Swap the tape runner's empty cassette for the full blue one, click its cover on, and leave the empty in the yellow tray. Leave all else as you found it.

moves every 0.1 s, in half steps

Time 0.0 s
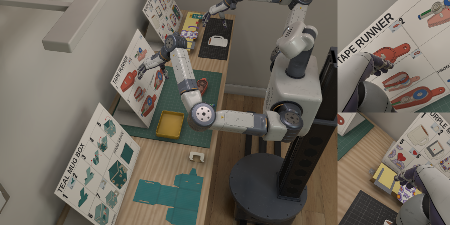C547 R556760651500600500402500520096t515488623i521606624m504606625r487607622l472604602e662723646 L477754541500600500598500480096t515512623i521394624m504394625r487393622l472396602e525742465

hold
hold
Li501500500r500511501l500502501
Li502500500m501500500r500542494l502524507
Li502500500m502500500r502563467l506554496
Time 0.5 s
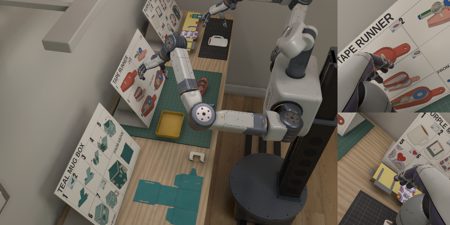C547 R556760651500600500402500520096t515488623i521606624m504606625r487607622l472604602e662723646 L477754541500600500598500480096t515512623i523395624m505394625r487425619l473413608e525742465

Lr503549448l507560468
Lr502521458l505536455
Ll501510466
hold
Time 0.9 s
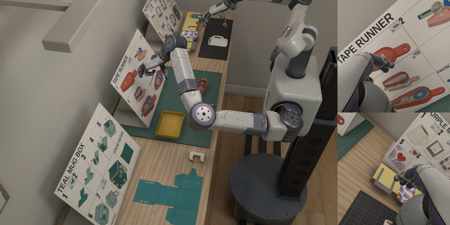C547 R556760651500600500402500520096t515488623i521606624m504606625r487607622l472604602e662723646 L477754541500600500598500480096t515512623i523394624m506394625r490461570l478462564e525742465

Lr500500498l500498495
Rt507504501i500503499m500501500 Lr500500498l500499497
Rt537527501i501509496m500509499r500504499 Lr500500498l501500498
Rt557557487i503525486m500522495r499513495l497504497 Lr500500498
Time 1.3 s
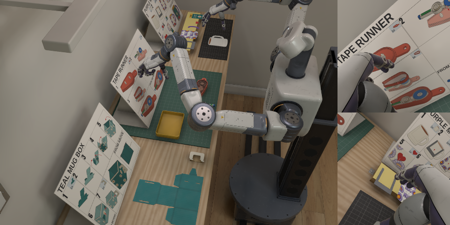C547 R556760651500600500402500520094t541503625i522611622m504613625r487609621l472605602e662723646 L477754541500600500598500480096t515512623i523394624m506394625r490461568l479461560e525742465

Rt548581466i505530479m500538483r497528485l494509493
Rt508585454i504527478m500534480r496530480l490516486
Rt485559465i503515485m501520484l491516485 Lr500499499
Rt480530482i501505495m501508492r498509492l495507493
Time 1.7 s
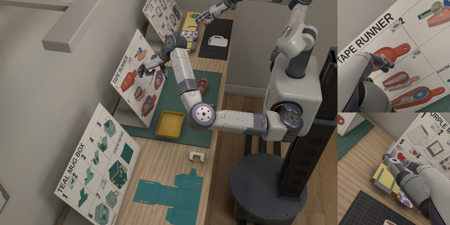C547 R556760651500600500402500520037t569593580i526639602m504650606r484640602l463618592e662723646 L477754541500600500598500480096t515512623i523394624m506394625r490460567l479461560e525742465

Rt489509495i499500500m500501499l498502497
Rt496493506i493476518m499480515r500489509l499498501
Rt493478512i491442526m499425519r502448521l502477512
Rt482465511i493422518m501400484r506409498l510438506
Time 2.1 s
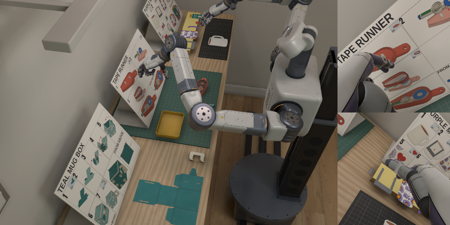C547 R556760651500600500402500520000t558587587i518598626m503597625r484606619l463602602e662723646 L477754541500600500598500480096t515512623i523394624m506394625r490460566l479461560e525742465

Rt467459500i498441505m503423454r507417458l515426475
Rt465457496i501466497m502469456r504455451l511452456
Rt468456494i500488498r502490471l507485468
Rt471458491i499493498m500499494l503499487
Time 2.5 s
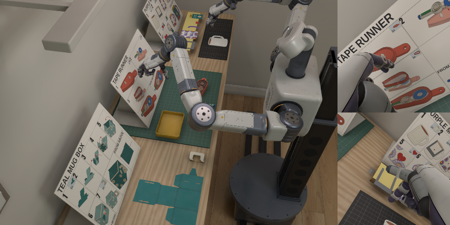C547 R556760651500600500402500520000t552587591i515559627m506543576r490540571l477538564e662723646 L477754541500600500598500480096t515512623i523394624m506394625r490460566l479461560e525742465

Rt473458490m500500498r500500495l501500495 Lt500499500i501501500m500501500
R497504486499494503500t474459490i498494499 L514502509t500488501i500513501m500512500
R491508462499486507500t487457484i498497499 L535508522500502500500i500508501
R487514437498478513500t489469495i499496499 L558514537t500494501i500506500m500510500
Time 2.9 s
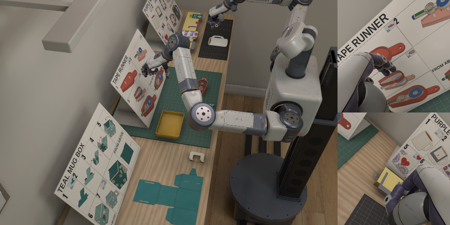C547 R555761646497600500401497514000t529551582i516553626m506543574r490540567l478538560e662724647 L482755544500600500598500479082t515501624i523404625m506405625r490460566l479461560e525743466

R484520418498472517500t494489500i499496498 L576518548500502500500t500498500m501500500e503482514
R481528408496468518500t497496499 L586522556500504500500t500491501i500506501m500504500r500500499l500500499e507464512
R479536402494466519500t498498499i499499500 L589528557t500498500i500501500m500501500l500499500e508466519
R479544400492466520500t498499499i499498500 L593536559499504498500t500491501i500506501m500507500r500500498l500499499e508474528
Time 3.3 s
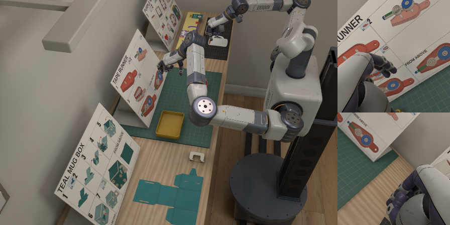C547 R551767626484599495402484491000t524544580i517549625m506543574r490540567l478538560e662731650 L499760555500600500597500477074t515497625i523408626m506408625r490460566l479461559e526738469

R479548405492466518500 L590540558499504498500t500501500i500499500m500501500r500500501l500500501e507484539
R478554408492466518500t499500500i499499500 L589544557t500503500i500499500m500499500r500500501e506500549
R478558412491468516500t499500500i499501500 L586548556500504500500t500505499i500498499e505512552
R481558417490470515500t499500500i500501500 L586552556e510498553
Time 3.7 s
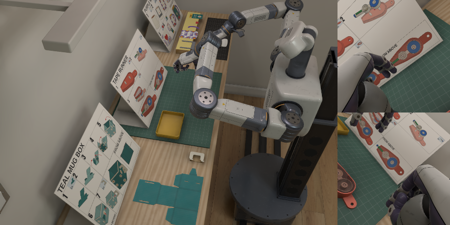C547 R546776609476596486408473472000t522544580i517547624m506543574r490540567l478538560e656739654 L516768566500600500597500475075t515498625i524408626m506408625r490460566l479461560e527737478

R483556425491474514500t499500500 L584554555500504500500e515490558
R486548440492478511500i500499500 L580554552e519478553
R489538454493484508500i500498500 L572552546502502499500e524466549
R493524470497490506500i500499500 L560544536e523466540
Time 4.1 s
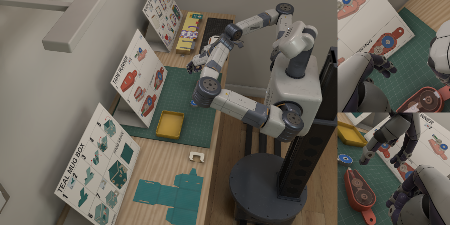C547 R543786596471593476416464460000t521544580i517547624m506543574r490540567l478538560e649749657 L532780576499600500596501473076t515499624i524408625m506408625r490460566l479461560e531733490

Ri500501500 L546534527500502500500
L527522517
L511510508
Ri500502501 L501502502
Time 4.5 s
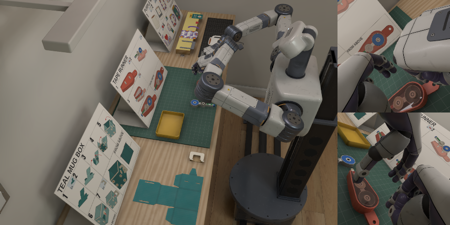C547 R543788594471592475417463458000t521544580i518546624m506543574r490540567l478538560e648750657 L539785580499600500596501473076t515499624i524408625m506408625r490460566l479461560e534731495

Ri500502501
R500500500
R500508500 L500506500
R500522500497498499500 L500514500501502497500
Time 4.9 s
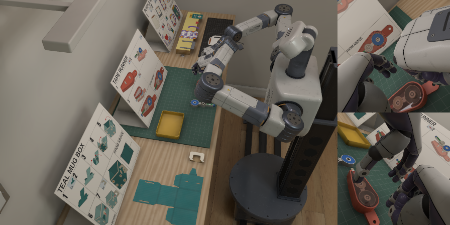C547 R543788594471592475417463458000t521544580i518547624m506543574r490540567l478538560e648750657 L539785580499600500596501472076t515499624i524408625m506408625r490460566l479461560e534732495

R500532500 L500524500
R500532500 L498528501
R500528500 L500528500
R500524500 L502528499
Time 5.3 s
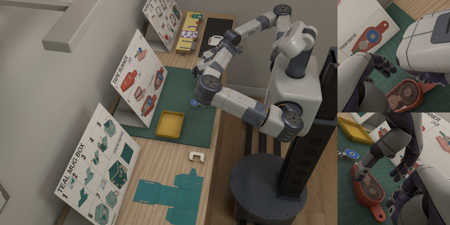C547 R543795594471592474417462458000t521544580i518547624m506543574r490540567l478538560e647751658 L539791580501600500596500472076t515499624i524408625m506408625r490460566l479461560e533735495

R500524500 L502524499
R500524500 L501520502
R500524500 L501514502e496520500
R500522500 L500508500e494530501
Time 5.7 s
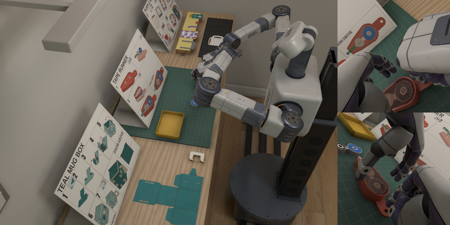C547 R543800594471592474417462458000t521544580i518547624m506543574r490540567l478538560e646752658 L539795581501600500596500472076t515499624i524408625m506408625r490460566l479461560e532738496

R500516500 L499504498
hold
hold
R497500499 L498502501
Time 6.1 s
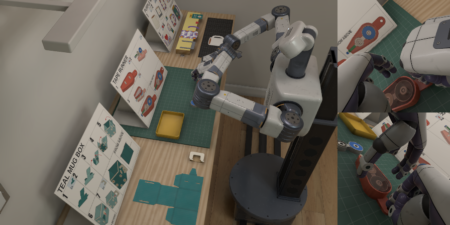C547 R543801594471592474417462458000t521544580i518547624m506543574r490540567l478538560e646753658 L539795580501600500596500472076t515499624i524408625m506408625r490460566l479461560e532741496

R488506495 L488510495498498501500
R479510491502500499500 L481518490498496501500
R485514492 L486524491
R494516497 L495526496
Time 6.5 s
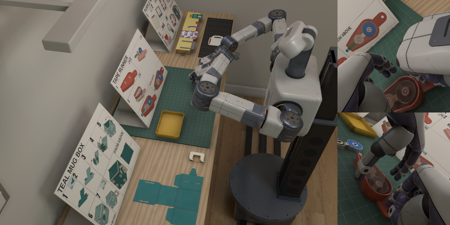C547 R540804592472593475417463458000t521544580i518547624m506543574r490540567l478538560e643758658 L536799579500600500596500473076t515499624i524408625m506408625r490460566l479461560e531742495

R502518499 L500522500
R502520499 L500518500e497522499
R500528500i499501500 L498514501e496532502
R500534500 L497510499e496528497
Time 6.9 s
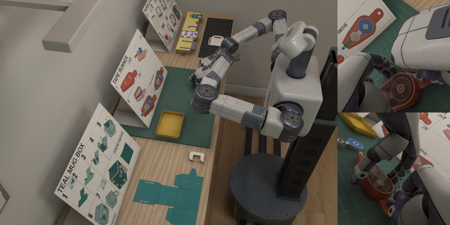C547 R540804592470592474418461458000t521544580i517547624m506543574r490540567l478538560e643759658 L537802579500600500596500473076t515499624i524408625m506408625r490460566l479461560e530747495

R501536502 Le498516501
Ri500501500 L496504502
R499534503502500495500
hold
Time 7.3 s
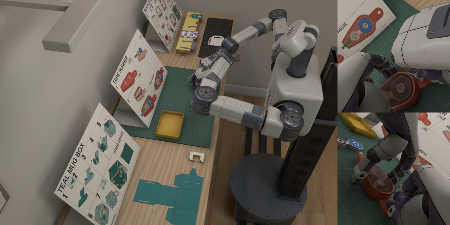C547 R540804592469591474419460458000t521544580i517547624m506543574r490540567l478538560e643758658 L537803579500600500596500473076t515499624i524408625m506408625r490460566l479461560e530749495

R501534502
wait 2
Ri499501500
hold
Ri499502500 L495502503
L493504504
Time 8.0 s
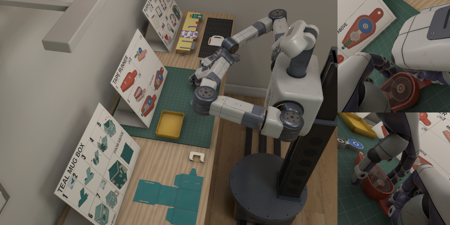C547 R540804592469591474419460458000t521544580i517547624m506543574r490540567l478538560e643758658 L537802579500600500596500473076t515499624i524408625m506408625r490460566l479461560e530749495

hold
hold
hold
Ri499502500 Lt500490500i500510500m500509500
Ri499503500 Lt500488500i500513500m500512500
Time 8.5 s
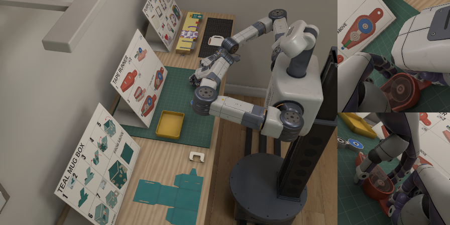C547 R540805592469591474419460458000t521544580i517547624m506543574r490540567l478538560e643758658 L536803579500600500596500473065t515494625i524414625m506413625r490460566l479461560e530749495

Lt500488500i500513500m500512500
Lt500489500i500512500m500512500
Lt500495500i500499500m500505500
Lt500497500i500502500m500502499l500500499
Ri499503500 Lt501478496i499511498m500509496r500500498l500500498
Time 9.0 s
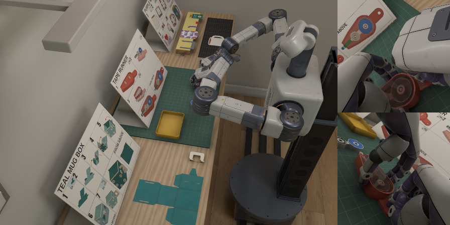C547 R540805592469591474419460458000t521544580i517547624m506543574r490540567l478538560e643758658 L536803579500600500596500473052t515487625i524419626m506421626r490460566l479461560e530749495

Ri499504501 Lt503462489i498521496m499518494r500500497l501500497
Ri499505501 Lt504455485i498525495m499522493r500500497
R498536501 L496498502r500500497l501499497
R498538501i499506501 L495496503t505455484i498527494m500524492r500500497
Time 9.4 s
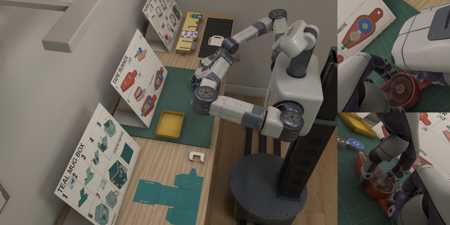C547 R540805592469591474419460458000t521544580i517547624m506543574r490540567l478538560e643758658 L536803579500600500596500473048t515485624i524420625m506422625r490460563l479461556e530749495

L495492503r500500497l500500498
Ri499507501 L496490502r500500497l500500498
Ri498508501 L496488502
L495486503t505457485i498525495m499523493r500499497l500499498
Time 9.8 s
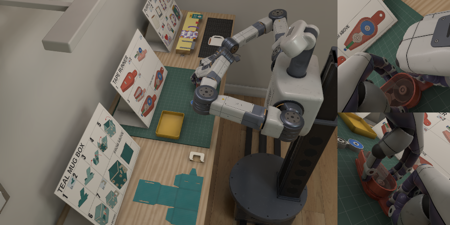C547 R540805592468591474419460458000t521544580i517548624m506543574r490540567l478538560e643758658 L537800579500600500596500473048t515485625i524421625m507423625r490460559l479460554e530748495

Ri498509502 L495484503t504458486i498524495m499522493l500499498
L495482503t504459486m499521493
Ri498509502 L494482501t504460487i497523495r500499499l500499499
Ri498510502 L494486501t504460488m499520494l500499499
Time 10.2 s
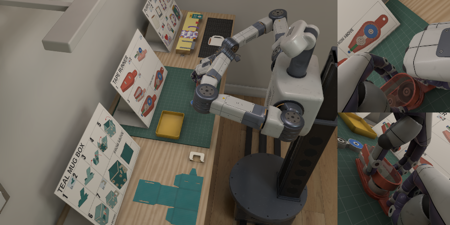C547 R540805592469591474419460458000t521544580i517548625m506543574r490540567l478538560e643758658 L537796579500600500596500473049t515485624i524421625m507423625r490459557l478459552e530746495

Ri498510502 L494494501i498522496r499499499
hold
Ri498511502
Ri498511502 Lt504461488i498522495r500498499
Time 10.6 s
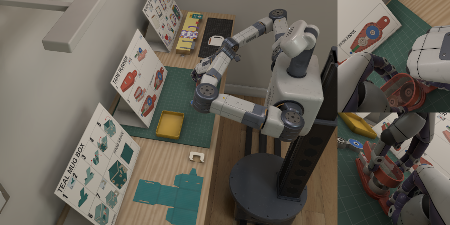C547 R540805592469591474419460458000t521544580i517549625m506543574r490540567l478538560e643758658 L536794579500600500596500473049t515485624i524421626m507423625r490458556l478458551e530745494

Ri498511502
Ri498511502
hold
R496536502 L492506502
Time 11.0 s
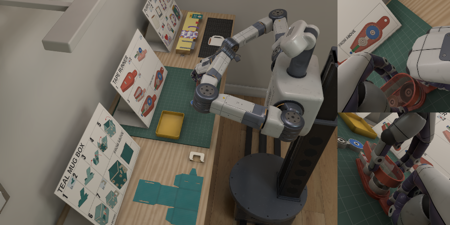C547 R540805592469591474419460458000t521544580i517552626m506543574r490540567l478538560e643758658 L536794579500600500596500473049t515486624i524421625m507423625r490457556l478458551e530745494

hold
hold
Ri499506500 L496502502
Ri500502500
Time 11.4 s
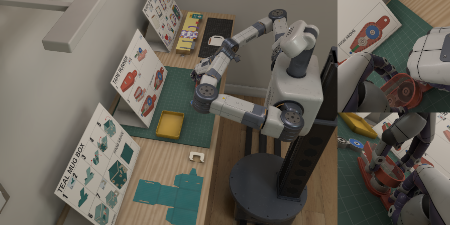C547 R540805592468591474419460458000t521544580i516557627m506543574r490540567l478538560e643758658 L536795579500600500596500473049t515486624i524421625m507423625r490457556l478458551e530746494

R497528504i500500499 L496498500
R497504504i500499499 L494480492
R496476502i500498499 L490460478e498454474
R497448499502502495500i500498499 L486458444e490438439
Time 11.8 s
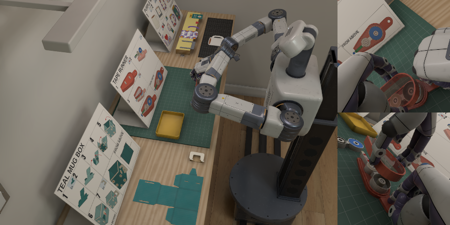C547 R540804592470592475418462458000t521544580i516555626m506543574r490540567l478538560e643758658 L536792578500600500596500473049t515486624i524421625m507423625r490457556l478458551e530742492

R502432490503504494500i500498499 L483468409e482460412
R498448474512516484500i500498499 L481478388500498500500e479484393
R487472459519530476500i500498500e403584497 L478486387t505461488e486490389
R481488460520538474500e365592486 L476488388
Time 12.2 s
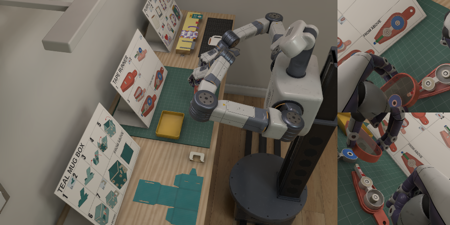C547 R539793588478596484410474465000t521544580i517547624m506543574r490540567l478538560e634765658 L531785556500600500597500474049t515486624i524421625m507423625r490457556l478458551e526736472

R484494461518536474500 L476486383
R488500465515530476500 L480486382500498500500
R492502472512522480500 L479488380
R496504484510514488500 L478492382499498498500
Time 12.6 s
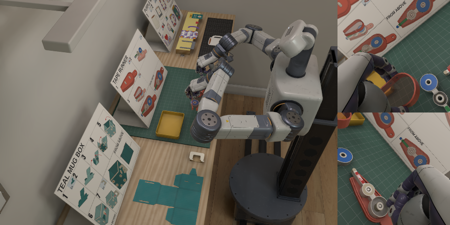C547 R537793582492600497402492484000t521544580i517548624m506543574r490540567l478538560e608777653 L527782532499600501597501475049t516486625i524421625m507424625r490457556l478458551e528737445

L478492382497498499500e542510371
L480492382e554514372
L481492383e563524376
L478496382500498500500e574534379
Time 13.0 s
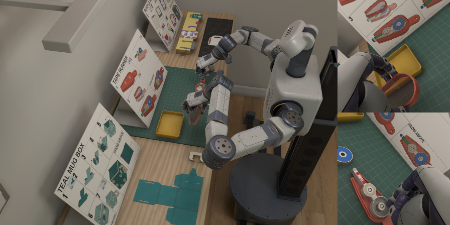C547 R537793581494600499401494486000t521544580i517548624m506543574r490540567l478538560e605777651 L523781511500600500597500476049t516486625i524421625m507424625r490457556l478458551e539740418

L477498381e586532386
L479498389e591526399
R500500500 L482498398
L485500417497498499500
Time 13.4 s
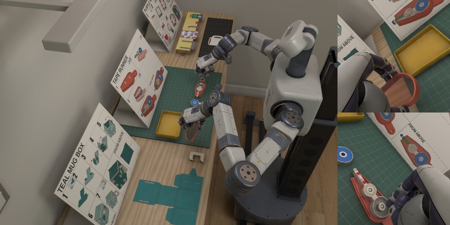C547 R537793581494600500401494486000t521544580i517548624m506543574r490540567l478538560e605778651 L518780484499600500597501476049t516486625i524421625m507424625r490457556l478458551e557746397

L487500437
L493500465
L498500488500500500500
hold
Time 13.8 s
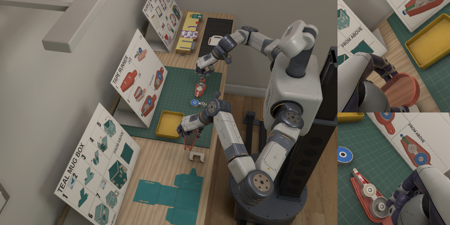C547 R537793581494600500401494486000t521544580i517548624m506543574r490540567l478538560e605778651 L516780476500600499597500477049t516486625i524421625m507424625r490457556l478458551e564748392

hold
hold
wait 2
L504498498t502461488m499518494
L504496498
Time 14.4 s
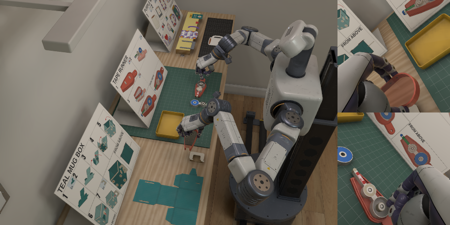C547 R537793581494600500401494486000t521544580i517548624m506543574r490540567l478538560e605778651 L516780476500600499597500477049t516486625i524421625m506424625r490457556l478458551e564748392

hold
hold
hold
Rt500500501i500501501
Rt499500511i499512503m500500506
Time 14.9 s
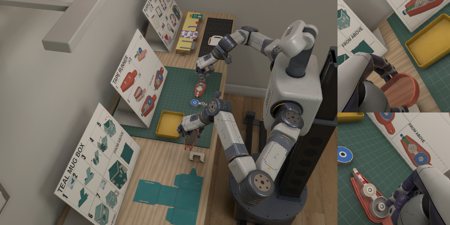C547 R537793581494600500401494486000t521544580i517549625m506543574r490540567l478538560e605778651 L517779476500600499597500477049t515486624i524421625m506423625r490457556l478458551e565748391

Rt497488533i500530504m499508527
Rt495462542i503546502m499535546
Rt496450529i505541499m500558540l501501500
Rt497458509i504526497m501552520
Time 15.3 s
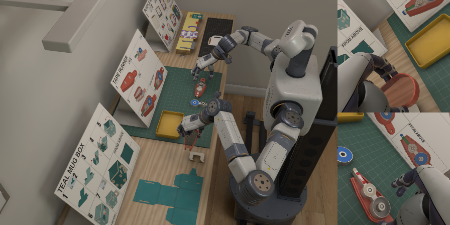C547 R537793581494600500401494486058t516510625i519591628m505576622r490540567l478539560e605778651 L517780476500600499597500477049t515486624i524421625m506423625r490457556l478458551e565748391

Rt499478498i504515496m501527502
Rt499491498m501510500
hold
hold
hold
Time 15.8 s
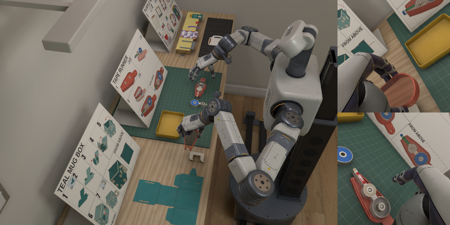C547 R537793581494600500401494486096t515488623i523602625m506606626r490540567l479539560e605778651 L517780476500600499597500477049t515486624i524421625m506423625r490457556l478458551e565748391

R494510501t500510502i501491500m500489500
R491520500497500499500t500512502i501490500m500488500
R493528499t500514500i500490499m500489499
R497530499t500510499i500491499m500489499
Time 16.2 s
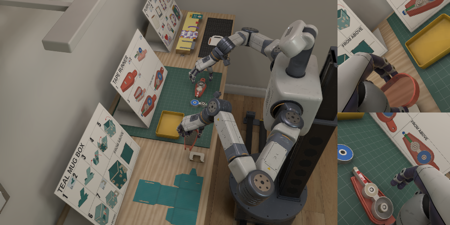C547 R536797581494600498401494486075t515502625i524591625m506593625r490540567l479539560e606779651 L517780476500600499597500477049t515486624i524421625m506423625r490457556l478458551e565748391

R500526500t500509500i500496500m500490500
R500524500i500495500m500495500
R500518500t500504500
R500512500t501510500i500494500m500497500r500501498l500500498
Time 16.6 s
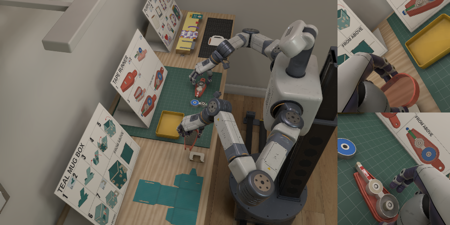C547 R536801581494600498401494486061t515509625i524585625m506586625r490540567l479539560e607781651 L517780476500600499597500477049t515486624i524421625m506423625r490457556l478458551e565748391

R500506500t500502500i500498500m500497500r500500499l500499500
Rt500498500i500501500m500499500
Rr500500501l500500501
hold
Rt500506500i500494500m500494500
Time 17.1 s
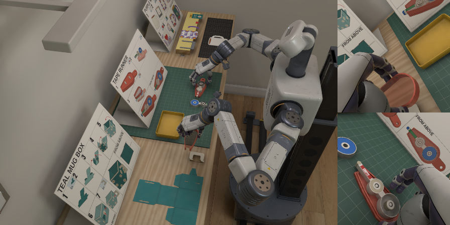C547 R536802581494600498401494486059t515510625i524584625m506584625r490540566l478539560e608781651 L517780476500600499597500477049t515486624i524421625m506423625r490457556l478458551e565748391

Rt500512500i500488500m500488500
Rt500512500i500488500m500488500
Rt500510500i500490500m500490500
Rt501509498i499496499m500496499r500500499l501500499
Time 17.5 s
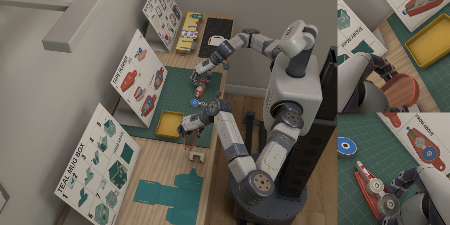C547 R536802581494600498401494486037t515520625i524572626m506572626r490540566l478539560e608781651 L517780476500600499597500477049t515486624i524421625m506423625r490457556l478458551e565748391

Rt502526492i498489497m500489496r500500497l501500497
Rt504541483i498482494m499482492
R500496500t504540483i498480494m499480492r500500497l501500497
R500490500t504541482i498477493m499477491r500500497
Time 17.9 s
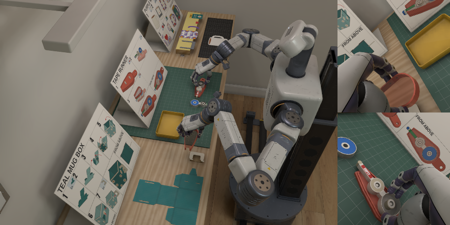C547 R536802581494600498401494486033t516524624i524572625m506572625r490540563l479539557e608781651 L517780476500600499597500477049t515486624i524421625m506423625r490457556l478458551e565748391

R500484500t503539484m500478492l500500498
R500480500t503536486i498480495m500480493r500500497l500500498
R499468498t502532488i497483495m500483494l500500498
R495456491t502528491i498486497m499485495r500500497l500501498
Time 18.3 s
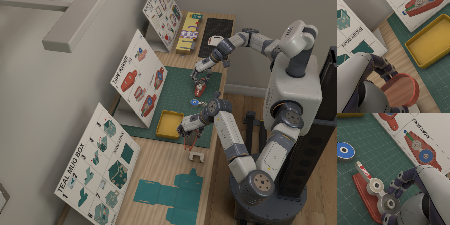C547 R536798581494600498401494486033t515523624i525571625m507572625r491540560l479539554e606780651 L517780476500600499597500477049t515486624i524421625m506423625r490457556l478458551e565748391

R480456467500502500500t502523493i498488497m499488496l500501498
R462466441t502520495i499489498m499489497r499501498
R448480419500504500500t501519495i499490498l500501499
R439490408t501520495l500501499
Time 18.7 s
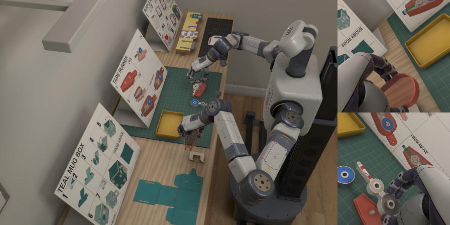C547 R529790571494600498401494488034t515522624i524571625m506572625r490541557l479540552e588780642 L517780476500600499597500477049t515486624i524421625m506423625r490457556l478458551e565748391

R438496401500504500500t502522494i498489497m500488496r500501499l500501499e393498414
R436498401500506500500t502526493i498487497m500487496l500501499
R437502402501506502500t502528491i498486496m500486495r500502499
R437506400501504502500t503529491m500485495
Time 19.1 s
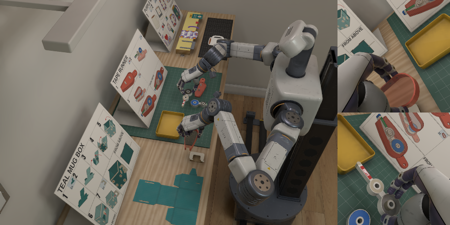C547 R515790550494600499401494491034t515522624i524571625m506571625r490542556l478542551e568780624 L517780476500600499597500477049t515486624i524421625m506423625r490457556l478458551e564748392

R438512401500504500500
R438514406498504501500
R441516411498504501500
R448516419499504503500
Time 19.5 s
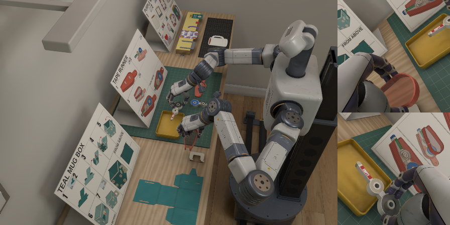C547 R503792531495600499400495494034t515522624i524570625m506571625r490543556l478542551e556779605 L517780476500600499597500477049t515486624i524421625m506423625r490457556l478458551e564748392

R459514436499504503500e477490440
R468512453
R482508475t502528491m499486495
hold
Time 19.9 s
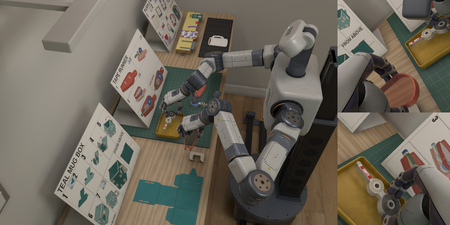C547 R496795520494600499400494496034t515522624i524570625m506571625r490543556l478542551e553778594 L517780476500600499597500477049t515486624i524421625m506423625r490457556l478458551e565748391

hold
hold
hold
R502508504499502498500
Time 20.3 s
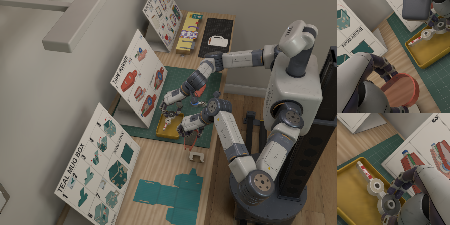C547 R496795520494600499400494496034t515522624i524570625m506571625r490543556l478542551e553778595 L517780476500600499597500477049t515486624i524421625m506423625r490457556l478458551e565748391

R505518504
R504526503497502499500
R503528501
R500524500 Lt504460488m500518495
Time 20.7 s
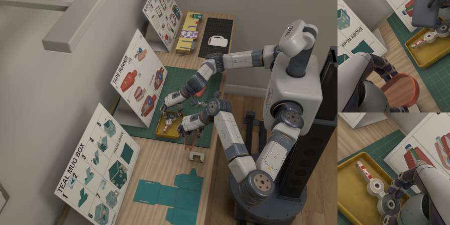C547 R497800521495600498400494497034t515522624i524570625m506571625r490543556l478542551e554781595 L517780476500600499597500477049t515486624i524421625m506423625r490457556l478458551e565748391

R499518498
R500512500
R500508500
hold
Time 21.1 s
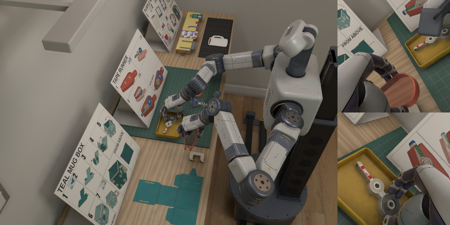C547 R497802521494600498400494497034t515522624i524570625m506571625r490543556l478542551e555783596 L517780476500600499597500477049t515486624i524421625m507423625r490457556l478458551e565748391

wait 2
Rt501514497i499494499m500493498 Lt504461489
Rt501500500i500499500m500499500 Lm499518495
Rt500498500i500502500m500502500
Rt500497500i500504500m500504500
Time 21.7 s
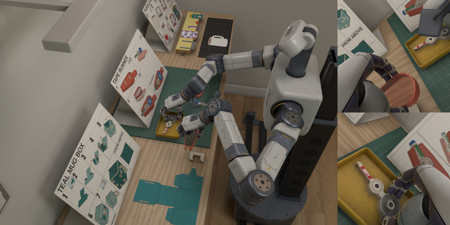C547 R497802521494600498400494497037t515520624i524572625m506572625r490543556l478542551e555783596 L517780476500600499597500477049t515486624i524421625m507423625r490457556l478458551e565748391

Rt500495500i500506500m500506500r500499502l500499501
Rt500496500r500497503l501497503
Rt500498500i500502500m500501500r500498506l500499504
Rt500501500r500499504l500499503
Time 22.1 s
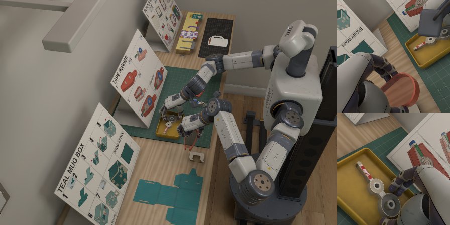C547 R497803520494600498400494497047t515516624i524577625m506578625r490540560l478540554e555783596 L517780476500600499597500477049t515486625i524421625m507423625r490457556l478458551e565748391

R500488500m501499500l501499505
R500466500r500500502l501499504
R508446507500496500500r500500502l501500504
R525438521502486499500r500500502l500500502
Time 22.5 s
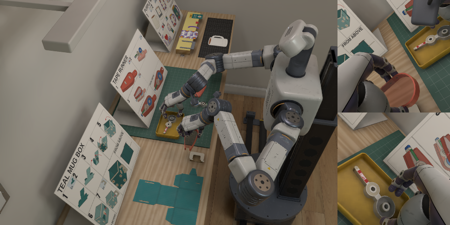C547 R497797521494600498400494496045t515517624i524577625m507577625r490540563l479539559e554780596 L517780475500600499597500477049t515486625i524421625m507423625r490457556l478458551e565748391

R543448543502476499500r500500502
R562468560501466502500r500500502e530496586
R573490570500458500500
R577504572500456500500r500500501
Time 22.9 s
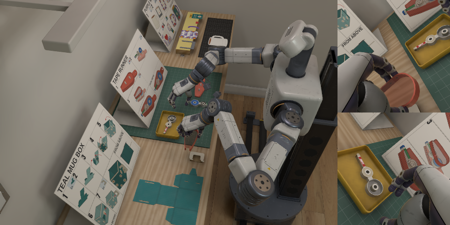C547 R507789530494600498403493478045t515517624i524577625m507577625r490540565l479539560e559779611 L517780475500600499597500477049t515486625i524421625m507423625r490457556l478458551e565748391

R573512570500458500500
R566520560500462500500
R554522550502468499500
R541520539502476499500
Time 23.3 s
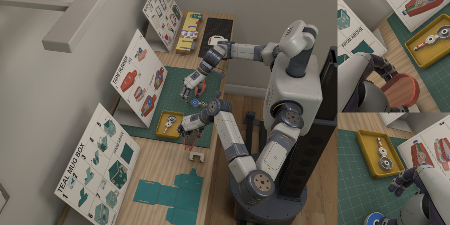C547 R521792543494600496413493451045t515517624i524577625m507577625r490540566l479539560e573783628 L517779476500600499597500477049t515486625i524421625m507423625r490457556l478458551e565748391

R528514526500484500500
R513508511
hold
hold
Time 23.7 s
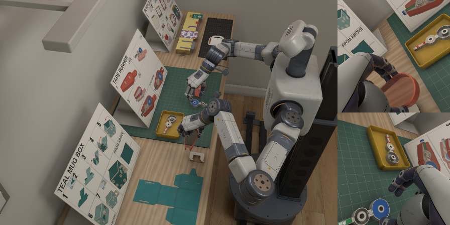C547 R526794548494600496418493443045t515517624i524577625m507577625r490540566l479539560e578784632 L517779476500600499597500477049t515486625i524421625m507423625r490457556l478458551e565748391

hold
hold
R498510501t500493500i500506500m500507500
R496522502501500497500
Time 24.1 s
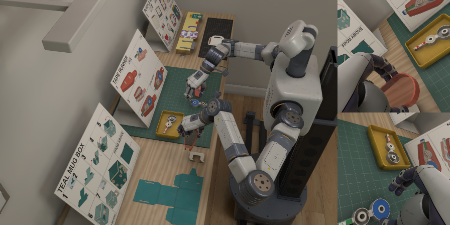C547 R526795548494600496418493443052t515513625i524580625m507580625r490540566l479539560e578784632 L517780476500600499597500477049t515486625i524421625m507423625r490457556l478458551e565748391

R498530501
R500530500
R500528500
R500524500
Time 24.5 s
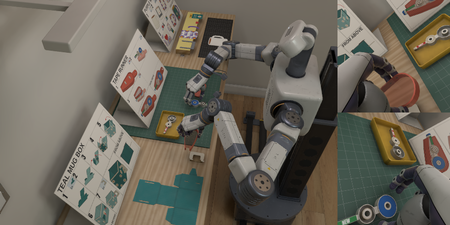C547 R526801548495600496418494443058t515510624i524583625m507583625r490540566l479539560e580787633 L517780476500600499597500477049t515486625i524421625m507423625r490457556l478458551e565748391

R500518500
R500512500
R500506500
hold
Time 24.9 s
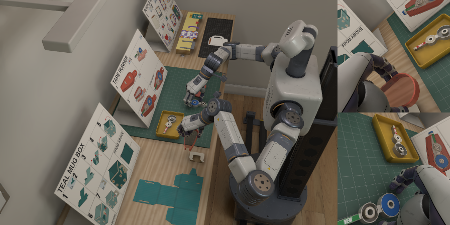C547 R526804548496600496418494443058t515510624i524583625m507583625r490540566l479539560e581789633 L517780476500600499597500477049t515486625i524421625m507423625r490457556l478458551e565748391

hold
Lt505461489i498521496
Rt500508500i500494500m500494500
Rt500514500i500488500m500488500
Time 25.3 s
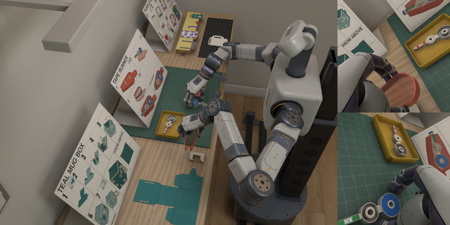C547 R526804548496600496418494443050t515514625i524579625m507580625r490540566l479539560e581789633 L517780476500600499597500477049t517486625i524421625m507424625r490457556l478458551e565748391

Ri500488500m500488500
Rt500503500i500498500m500498500
Rt501517496i499493498m499492497r500500498l500501498
Rt503534488i498484496m499485494r500500497l501500497
R500498500t505543481i498478493m499479491r500500497l501500497
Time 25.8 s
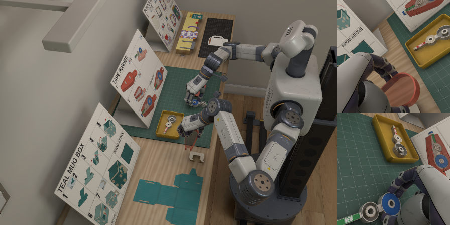C547 R526804548496600496418494443034t515524624i524572625m506573625r490540564l479539558e581789633 L517780476500600499597500477049t517486625i524421625m507424625r490457556l478458551e565748391

R500482500t505540482r500500497l501501497
R501462502t504541482i497476493m500477492r500500497l501501498
R503442505500506500500t504539483i497477493m500478492r500500497l500500498
R504434512500518500500t503536485i497479494m500480493r500500497l500500498 Lt502461489
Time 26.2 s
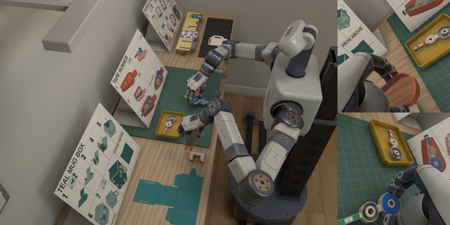C547 R526797548495600496417494444033t515524624i525571625m507572625r490540560l479540555e578785633 L517780476500600499597500477049t517486625i524421625m507424625r490457556l478458551e565748391

R508446528500540500500t503532488i497483496m499483495l500500498
R513470541500560500500t503527491i497485497m499486496r500501498l500501498
R514486552500572500500t503524493i497487497m499487496r500501498l500501498
R514496552500576500500t502520494i498488497m500489496e492470502
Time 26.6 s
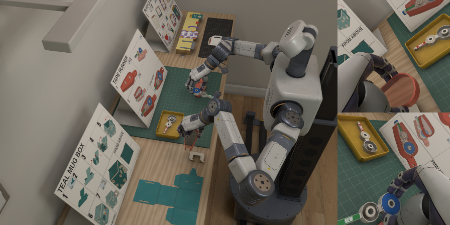C547 R528789554494600498404494472033t515524624i524572625m506573625r490541558l479540552e576781633 L517780476500600499597500477049t516486625i524421625m507423626r490457556l478458551e565748391

R514500552502576499500t502519495r499501499l500501499e490444510
R513502550502576499500i498489498m500489497e488428516
R514506552502576499500t502525493i498487497m500488497r500501499e487428509
R516508551502574499500t502528491i498486496m500487496r500502499e489422508
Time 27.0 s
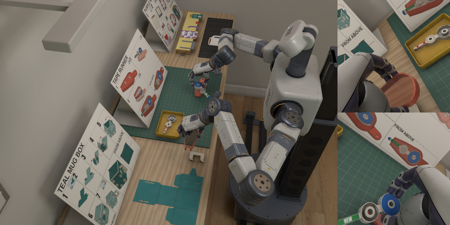C547 R531789566494600501406494533034t515523624i524571625m506572625r490542556l478542551e575768635 L517780476500600499597500477049t516486625i524421625m507423626r490457556l478458551e565748391

R515512549499574498500t502530490i498485496m500486495e492398506
R513514550499574498500t502529490e496388502 Le502496499
R512514548502568499500e499402498
R510516540502558499500e498426492
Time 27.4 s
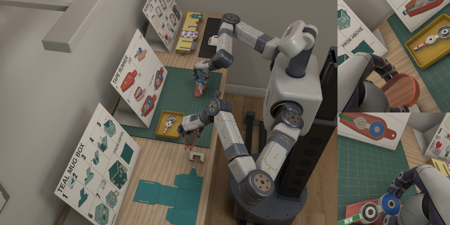C547 R534792577495600504434494575033t515523624i524571625m506572625r490543556l478542551e574748636 L517779476500600499597500477049t516486625i524421625m507423626r490457556l478458551e565747391

R506522528500542500500e499458494
R502524517500526500500e498472492
R502518508500512500500
Rt503528491
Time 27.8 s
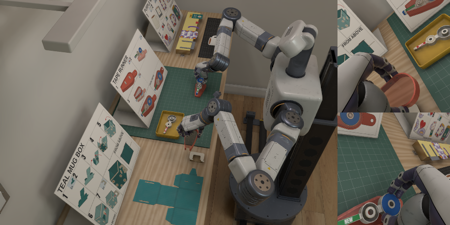C547 R535796581496600505451494587033t515523624i524571625m506572625r490543556l478542551e574741635 L517780476500600499597500477049t516486625i524421625m507423626r490457556l478458551e565748391

hold
hold
R500502500499500498500t503527492i498486497m500487496
R502506499e500496500
R502510499497500499500t502526492e503490501
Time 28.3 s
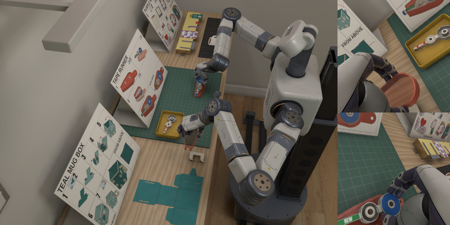C547 R535797581497600504452495587034t515523624i524571625m506572625r490543556l478542551e574741635 L517779476500600499597500477049t516486625i524421625m507423626r490457556l478458551e565748391

R502510499i498487496m500488496e503486501
R500506500t502525492e502486499
R500504500t502525493e501484497
R500506500t502526492i498486497m500487496e501486497
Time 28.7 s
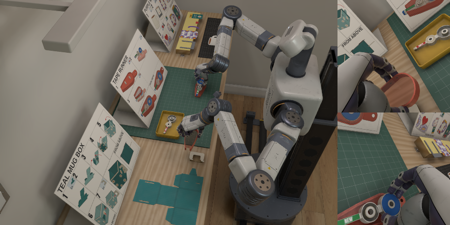C547 R535799581497600503451496587034t515523624i524571625m506572625r490543556l478542551e574738635 L517780476500600499597500477049t516486625i524421625m507423626r490457556l478458551e565748391

R499508498t502528491e500484496
R500508500e499484494
R500508500e500486496
R500508500e500486496
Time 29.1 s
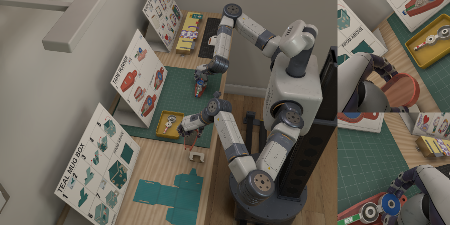C547 R535801581497600503451495587034t515523624i524571625m506572625r490543556l478542551e574735634 L517780476500600499597500477049t516486625i524421625m507423626r490457556l478458551e565748391

R500510500t502526492i498486496e499488494
R500508500e499486494
hold
hold
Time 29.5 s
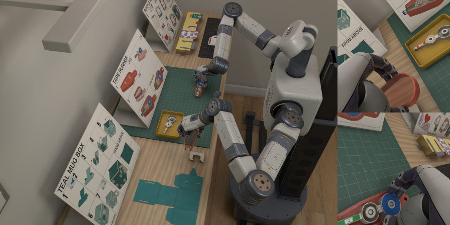C547 R535802581497600503451496587034t515523624i524571625m506572625r490543556l478542551e574733632 L517780476500600499597500477049t516486625i524421625m507423626r490457556l478458551e565748391

hold
Rt502524493i498487497m500488496
Rt501511498i499494499m500495499
Rt500499500i500501500m500501500
Rt500498500i500503500m500503500
Rt500496500i500504500m500504500
Rt500492500i500507500m500506500r500499502l500499501
Rt500492500i500505500r500498506l500499503
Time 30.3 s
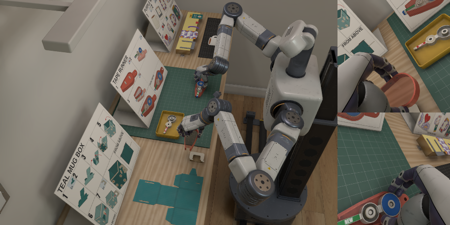C547 R535802581497600503451496587043t515519624i524577625m506577625r490543556l478541551e574733633 L517780476500600499597500477049t516486625i524421625m507423626r490457556l478458551e565748391

Rt501492500i500502500m500501500r500499504l500499503
Rr500497504l501499505
R500484500i500499500r500498504e504476495 L504502520
R500460500l500500503e515442490 L509502547
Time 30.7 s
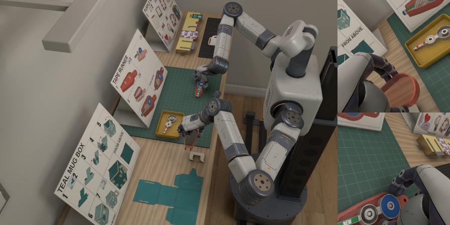C547 R535801581497600503451496587051t515512624i524579625m506578625r490539563l479540557e574731632 L517780477500600499597500477049t516486625i524421625m507423626r490457556l478458551e564747392

R491440516t500501500l500500502e533428498 L514504577
R480432538499500498500t500503500r500500502e550446517 L516504598501502502500
R466442564r500501502e556478538 L517506613
R457458584496500497500l500499501e558500544 L518508619
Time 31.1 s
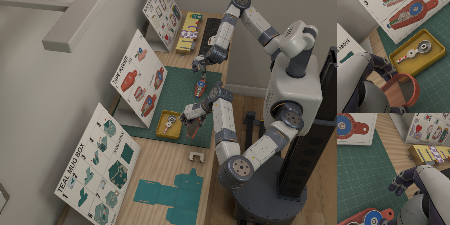C547 R533790586497600503451496587050t515513624i524578625m506578625r490539565l478540559e583721635 L520781492500600500597500476049t516486625i524421625m507423626r490457556l478458551e547744407

R451472594e553512544 L519510621
R448476598499498498500e548514538 L521512620500502500500
R451482592499498498500l501500500 L521514620
R457490584 L520514618502502499500
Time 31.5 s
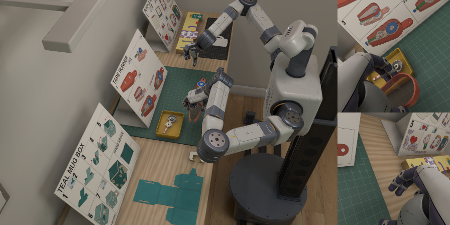C547 R521783607500600501451499587049t516514624i524578625m506578625r490540566l478539559e593723643 L525783520499600499597500476049t516486625i524421625m507423626r490457556l478458551e531740433

R464496569498500501500 L520516618
R472498554498500501500 L519518617e476494624
R481498533 L520518618501502502500
R493500513 L522518618
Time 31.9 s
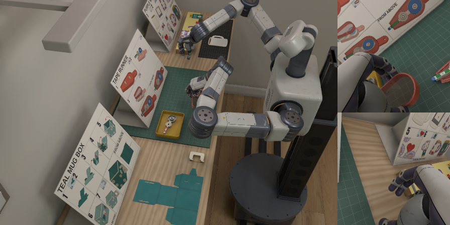C547 R515783619500600500451500587049t516515624i524578625m506578625r490540566l479539559e595726646 L529787545500600500597500475049t516486625i524421625m507423626r490457556l478458551e525740460

L522520618
L519522617e511506614
L518524606502502499500
R500500500 L516522594
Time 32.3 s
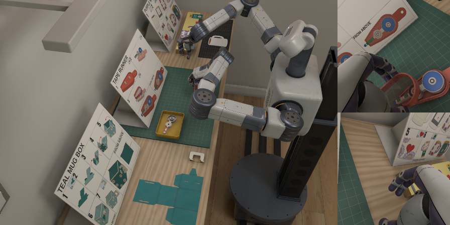C547 R515783619500600500451500587049t516515624i524578625m506578625r490540566l479539559e595726646 L533791566500600500597500474049t516486625i524421625m507423626r490457556l478458551e528741484

R500500500 L511526567
L506532537
L502526512501500502500
L499512503
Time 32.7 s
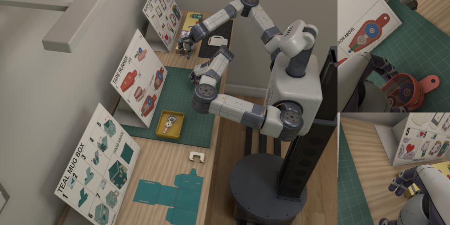C547 R515783619500600500451500587049t516515624i524578625m506578625r490540566l479539559e596726646 L535797578500600500596500474049t516486625i524421625m507423626r490457556l478458551e530745493

hold
hold
L500500496500502500500
L501502493500504500500
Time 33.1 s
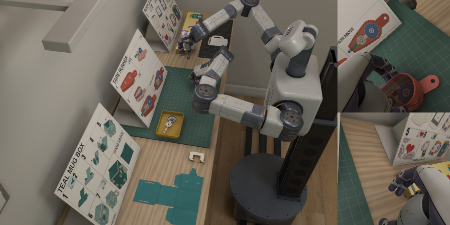C547 R515783619500600500451500587049t516515624i524578625m506578625r490540566l479539559e596726646 L535797578499600500596501474049t516486625i524421625m507423626r490457556l478458551e530745493

L499504494
L500506496502502499500
L498508496
L498510496504500498500
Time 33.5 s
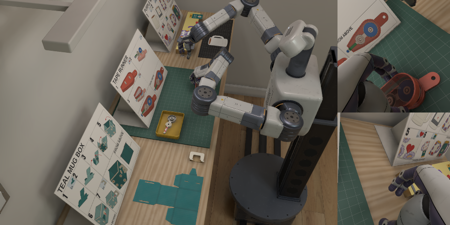C547 R515783619500600500451500587049t516515624i524578625m506578625r490540566l479539559e596726646 L535798577500600501596500471049t516486625i524421625m507423626r490457556l478458551e529746491

L498510496
L501510497t502462489
L500508500
L500508500
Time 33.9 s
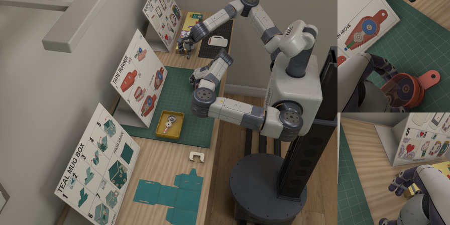C547 R515783619500600500451500587049t516515624i524578625m506578625r490540566l479539559e596726646 L535800577500600502596500472049t515486624i524421625m507423626r490457556l478458551e529748490

L501506502
L502504504
L501502506498500501500
L501502506
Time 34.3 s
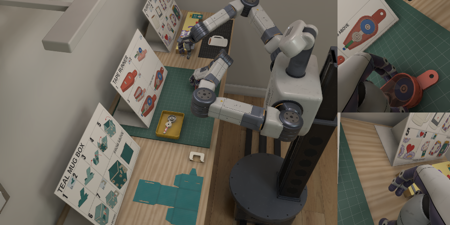C547 R515783619500600500451500587049t516515624i524578625m506578625r490540566l479539559e596726646 L535801577500600502596500472049t515486624i524421625m507423626r490457556l478458551e529748491

L500502504496500502500
L502502504496500502500
L501502502496500502500
L501504502496500500500
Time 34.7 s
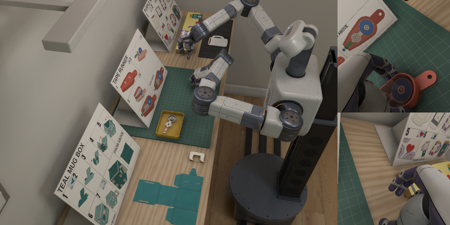C547 R515783619500600500451500587049t516515624i524578625m506578625r490540566l479539559e596726646 L535802578499600499596501472049t515486624i524421625m507423626r490457556l478458551e530748493

hold
Lt504461488
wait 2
L500506500
L500510500
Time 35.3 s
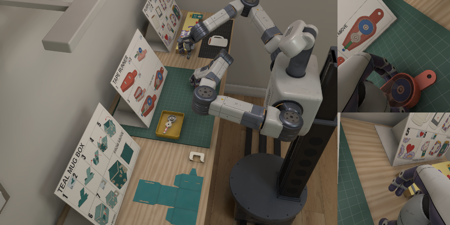C547 R515783619500600500451500587049t516515624i524578625m506578625r490540566l479539559e596726646 L535802578499600498596500472049t515486624i524421625m507423626r490457556l478458551e530748494

L500514500
L500520500
L500524500e498530501
Re498506501 L499526498e497536499
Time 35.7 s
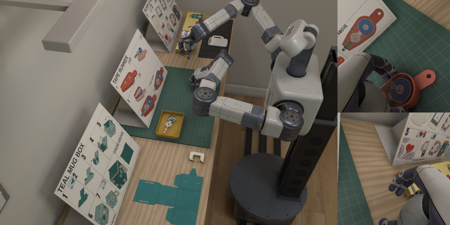C547 R516782619500600500451500587049t516515624i524578625m506578625r490540566l479539559e595726646 L535803578499600499596501472049t515486624i524421625m507423625r490457556l478458551e530750494

L499528498t504459487i498522495m499521493
L499528498t504458487i498523495
L500528500t504456486m499522493
Lt505455485i498524495m499522493
L500520500
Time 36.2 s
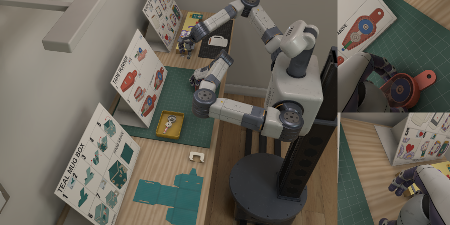C547 R516782619499600500451500587049t516515624i524578625m506578625r490540566l479539559e595727646 L535803578499600499596501472048t514486624i524422625m506424625r490457556l478458551e529752494

L500514500
L500506500
L502500499
L502494499
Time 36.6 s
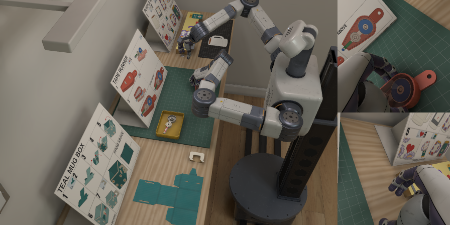C547 R515783619500600500451500587049t516515624i524578625m506578625r490540566l479539559e595727646 L535803578499600498596500472048t514486624i524422625m506424625r490457556l478458551e530752494

L502492499t505456486i498523495m500521493
L500490500t504457487i498522495
L500492500
Lt504459487i497521495m499520493
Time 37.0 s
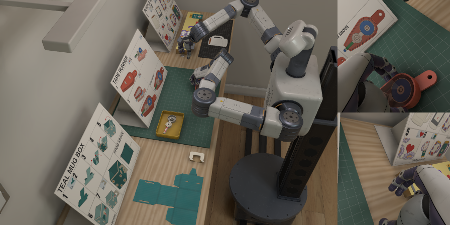C547 R515782619500600500451500587049t516515624i524578625m506578625r490540566l479539559e596727646 L535801578499600498596500472048t514486624i524422625m507424625r490457556l478458551e530751494

hold
Lt504460489i498520496m499519494
hold
hold
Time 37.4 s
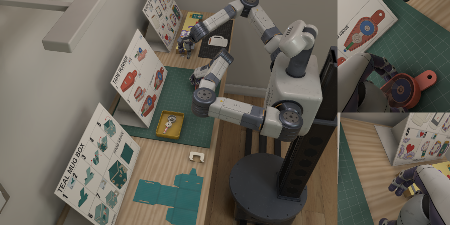C547 R515783619500600500451500587049t516515624i524578625m506578625r490540566l479539559e595727646 L535801578499600498596500472049t514487624i524422625m507424625r490457556l478458551e530751494

R500500500 L500506500
L500510500
L500510500
hold
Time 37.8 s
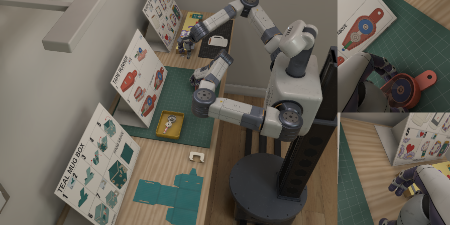C547 R515783619500600500451500587049t516515624i524578625m506578625r490540566l479539559e595727646 L535803578499600498596500472049t514487624i524422625m507424625r490457556l478458551e530752494

L500502500
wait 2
Lt502479497i499510499m499510498
Lt500501500i500501500m500501500
Lt500502500i500498500m500498500
Lt500503500i500496500m500496500
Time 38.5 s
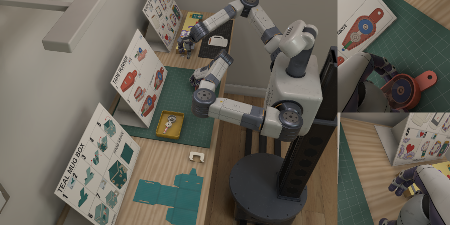C547 R515783619500600500451500587049t516515624i524578625m506578625r490540566l479539559e595727646 L535803578499600498596500472054t514490624i524420625m507422625r490457556l478458551e530752494

Lt500509500i500489500m500490500r500501502l500501501
Lt501510500i500488500m500488500r500504504l500500503
Lt501505500i500494500m500492500r500501505l500501503
Lt501500500r500501503l501502506
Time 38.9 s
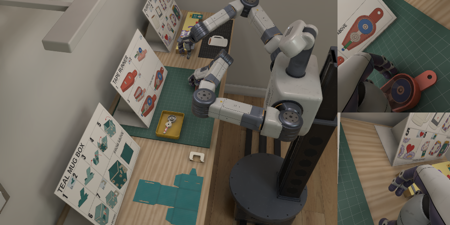C547 R515783619500600500451500587049t516515624i524578625m506578625r490540566l479539559e595727646 L535803578499600498596500472073t515498624i524409626m507411626r490459560l478459554e530752494

L500488500t500498500i499502500r500499504
L500466500t500498500l500500503
L498446492r500500503l500500502
L496436475r500500502e497444477
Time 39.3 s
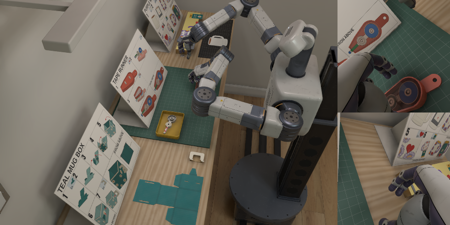C547 R515783619500600500451500587049t516515624i524578625m506578625r490540566l479539559e595727646 L535795577499600498596500472070t515496624i523411626m507411626r490459564l478460559e529749493

L491438453e492432452
L486450428503498501500r500501501e487452430
L485462417r500501501e485476417
L484468423502498499500r500501501e488486422
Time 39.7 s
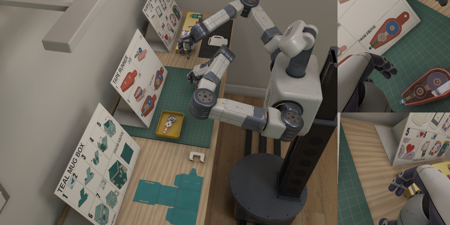C547 R515783619500600500451500587049t516515624i524578625m506578625r490540566l479539559e596727646 L532785563499600500596501473070t515496624i523411626m507411626r490460565l478461559e527739480

L487474437e492490434
L492480450e495494448
L494488467e498492462
L496494484e500496482
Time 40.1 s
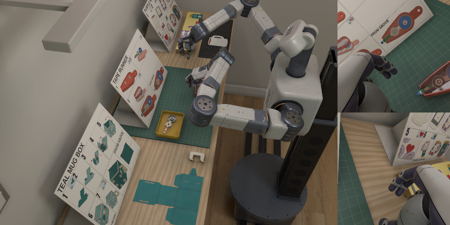C547 R515782619500600500451500587049t516515624i524578625m506578625r490540566l479539559e595727646 L530781554499600500596501473070t515496624i523411626m507411626r490460566l478461559e526737468

L498500496499500498500
hold
hold
hold
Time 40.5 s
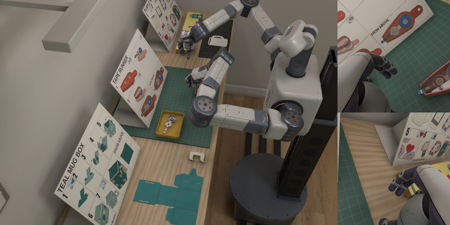C547 R515783619500600500451500587049t516515624i524578625m506578625r490540566l479539559e595727646 L530781553500600500596500473070t515496624i523411626m507411626r490460566l478461559e526737468

hold
hold
hold
hold
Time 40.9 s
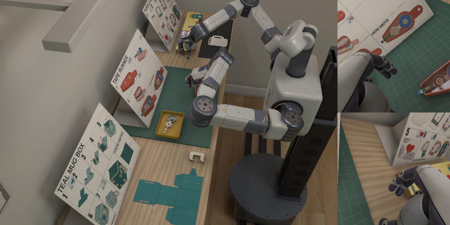C547 R515783619500600500451500587049t516515624i524578625m506578625r490540566l479539559e595727646 L530781553500600500596500473070t515496624i523411626m507411626r490460566l478461559e526737468

hold
hold
hold
hold
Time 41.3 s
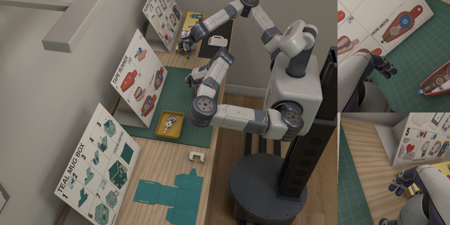C547 R515783619500600500451500587049t516515624i524578625m506578625r490540566l479539559e595727646 L530781553500600500596500473070t515496624i523411626m507411626r490460566l478461559e526737468

done
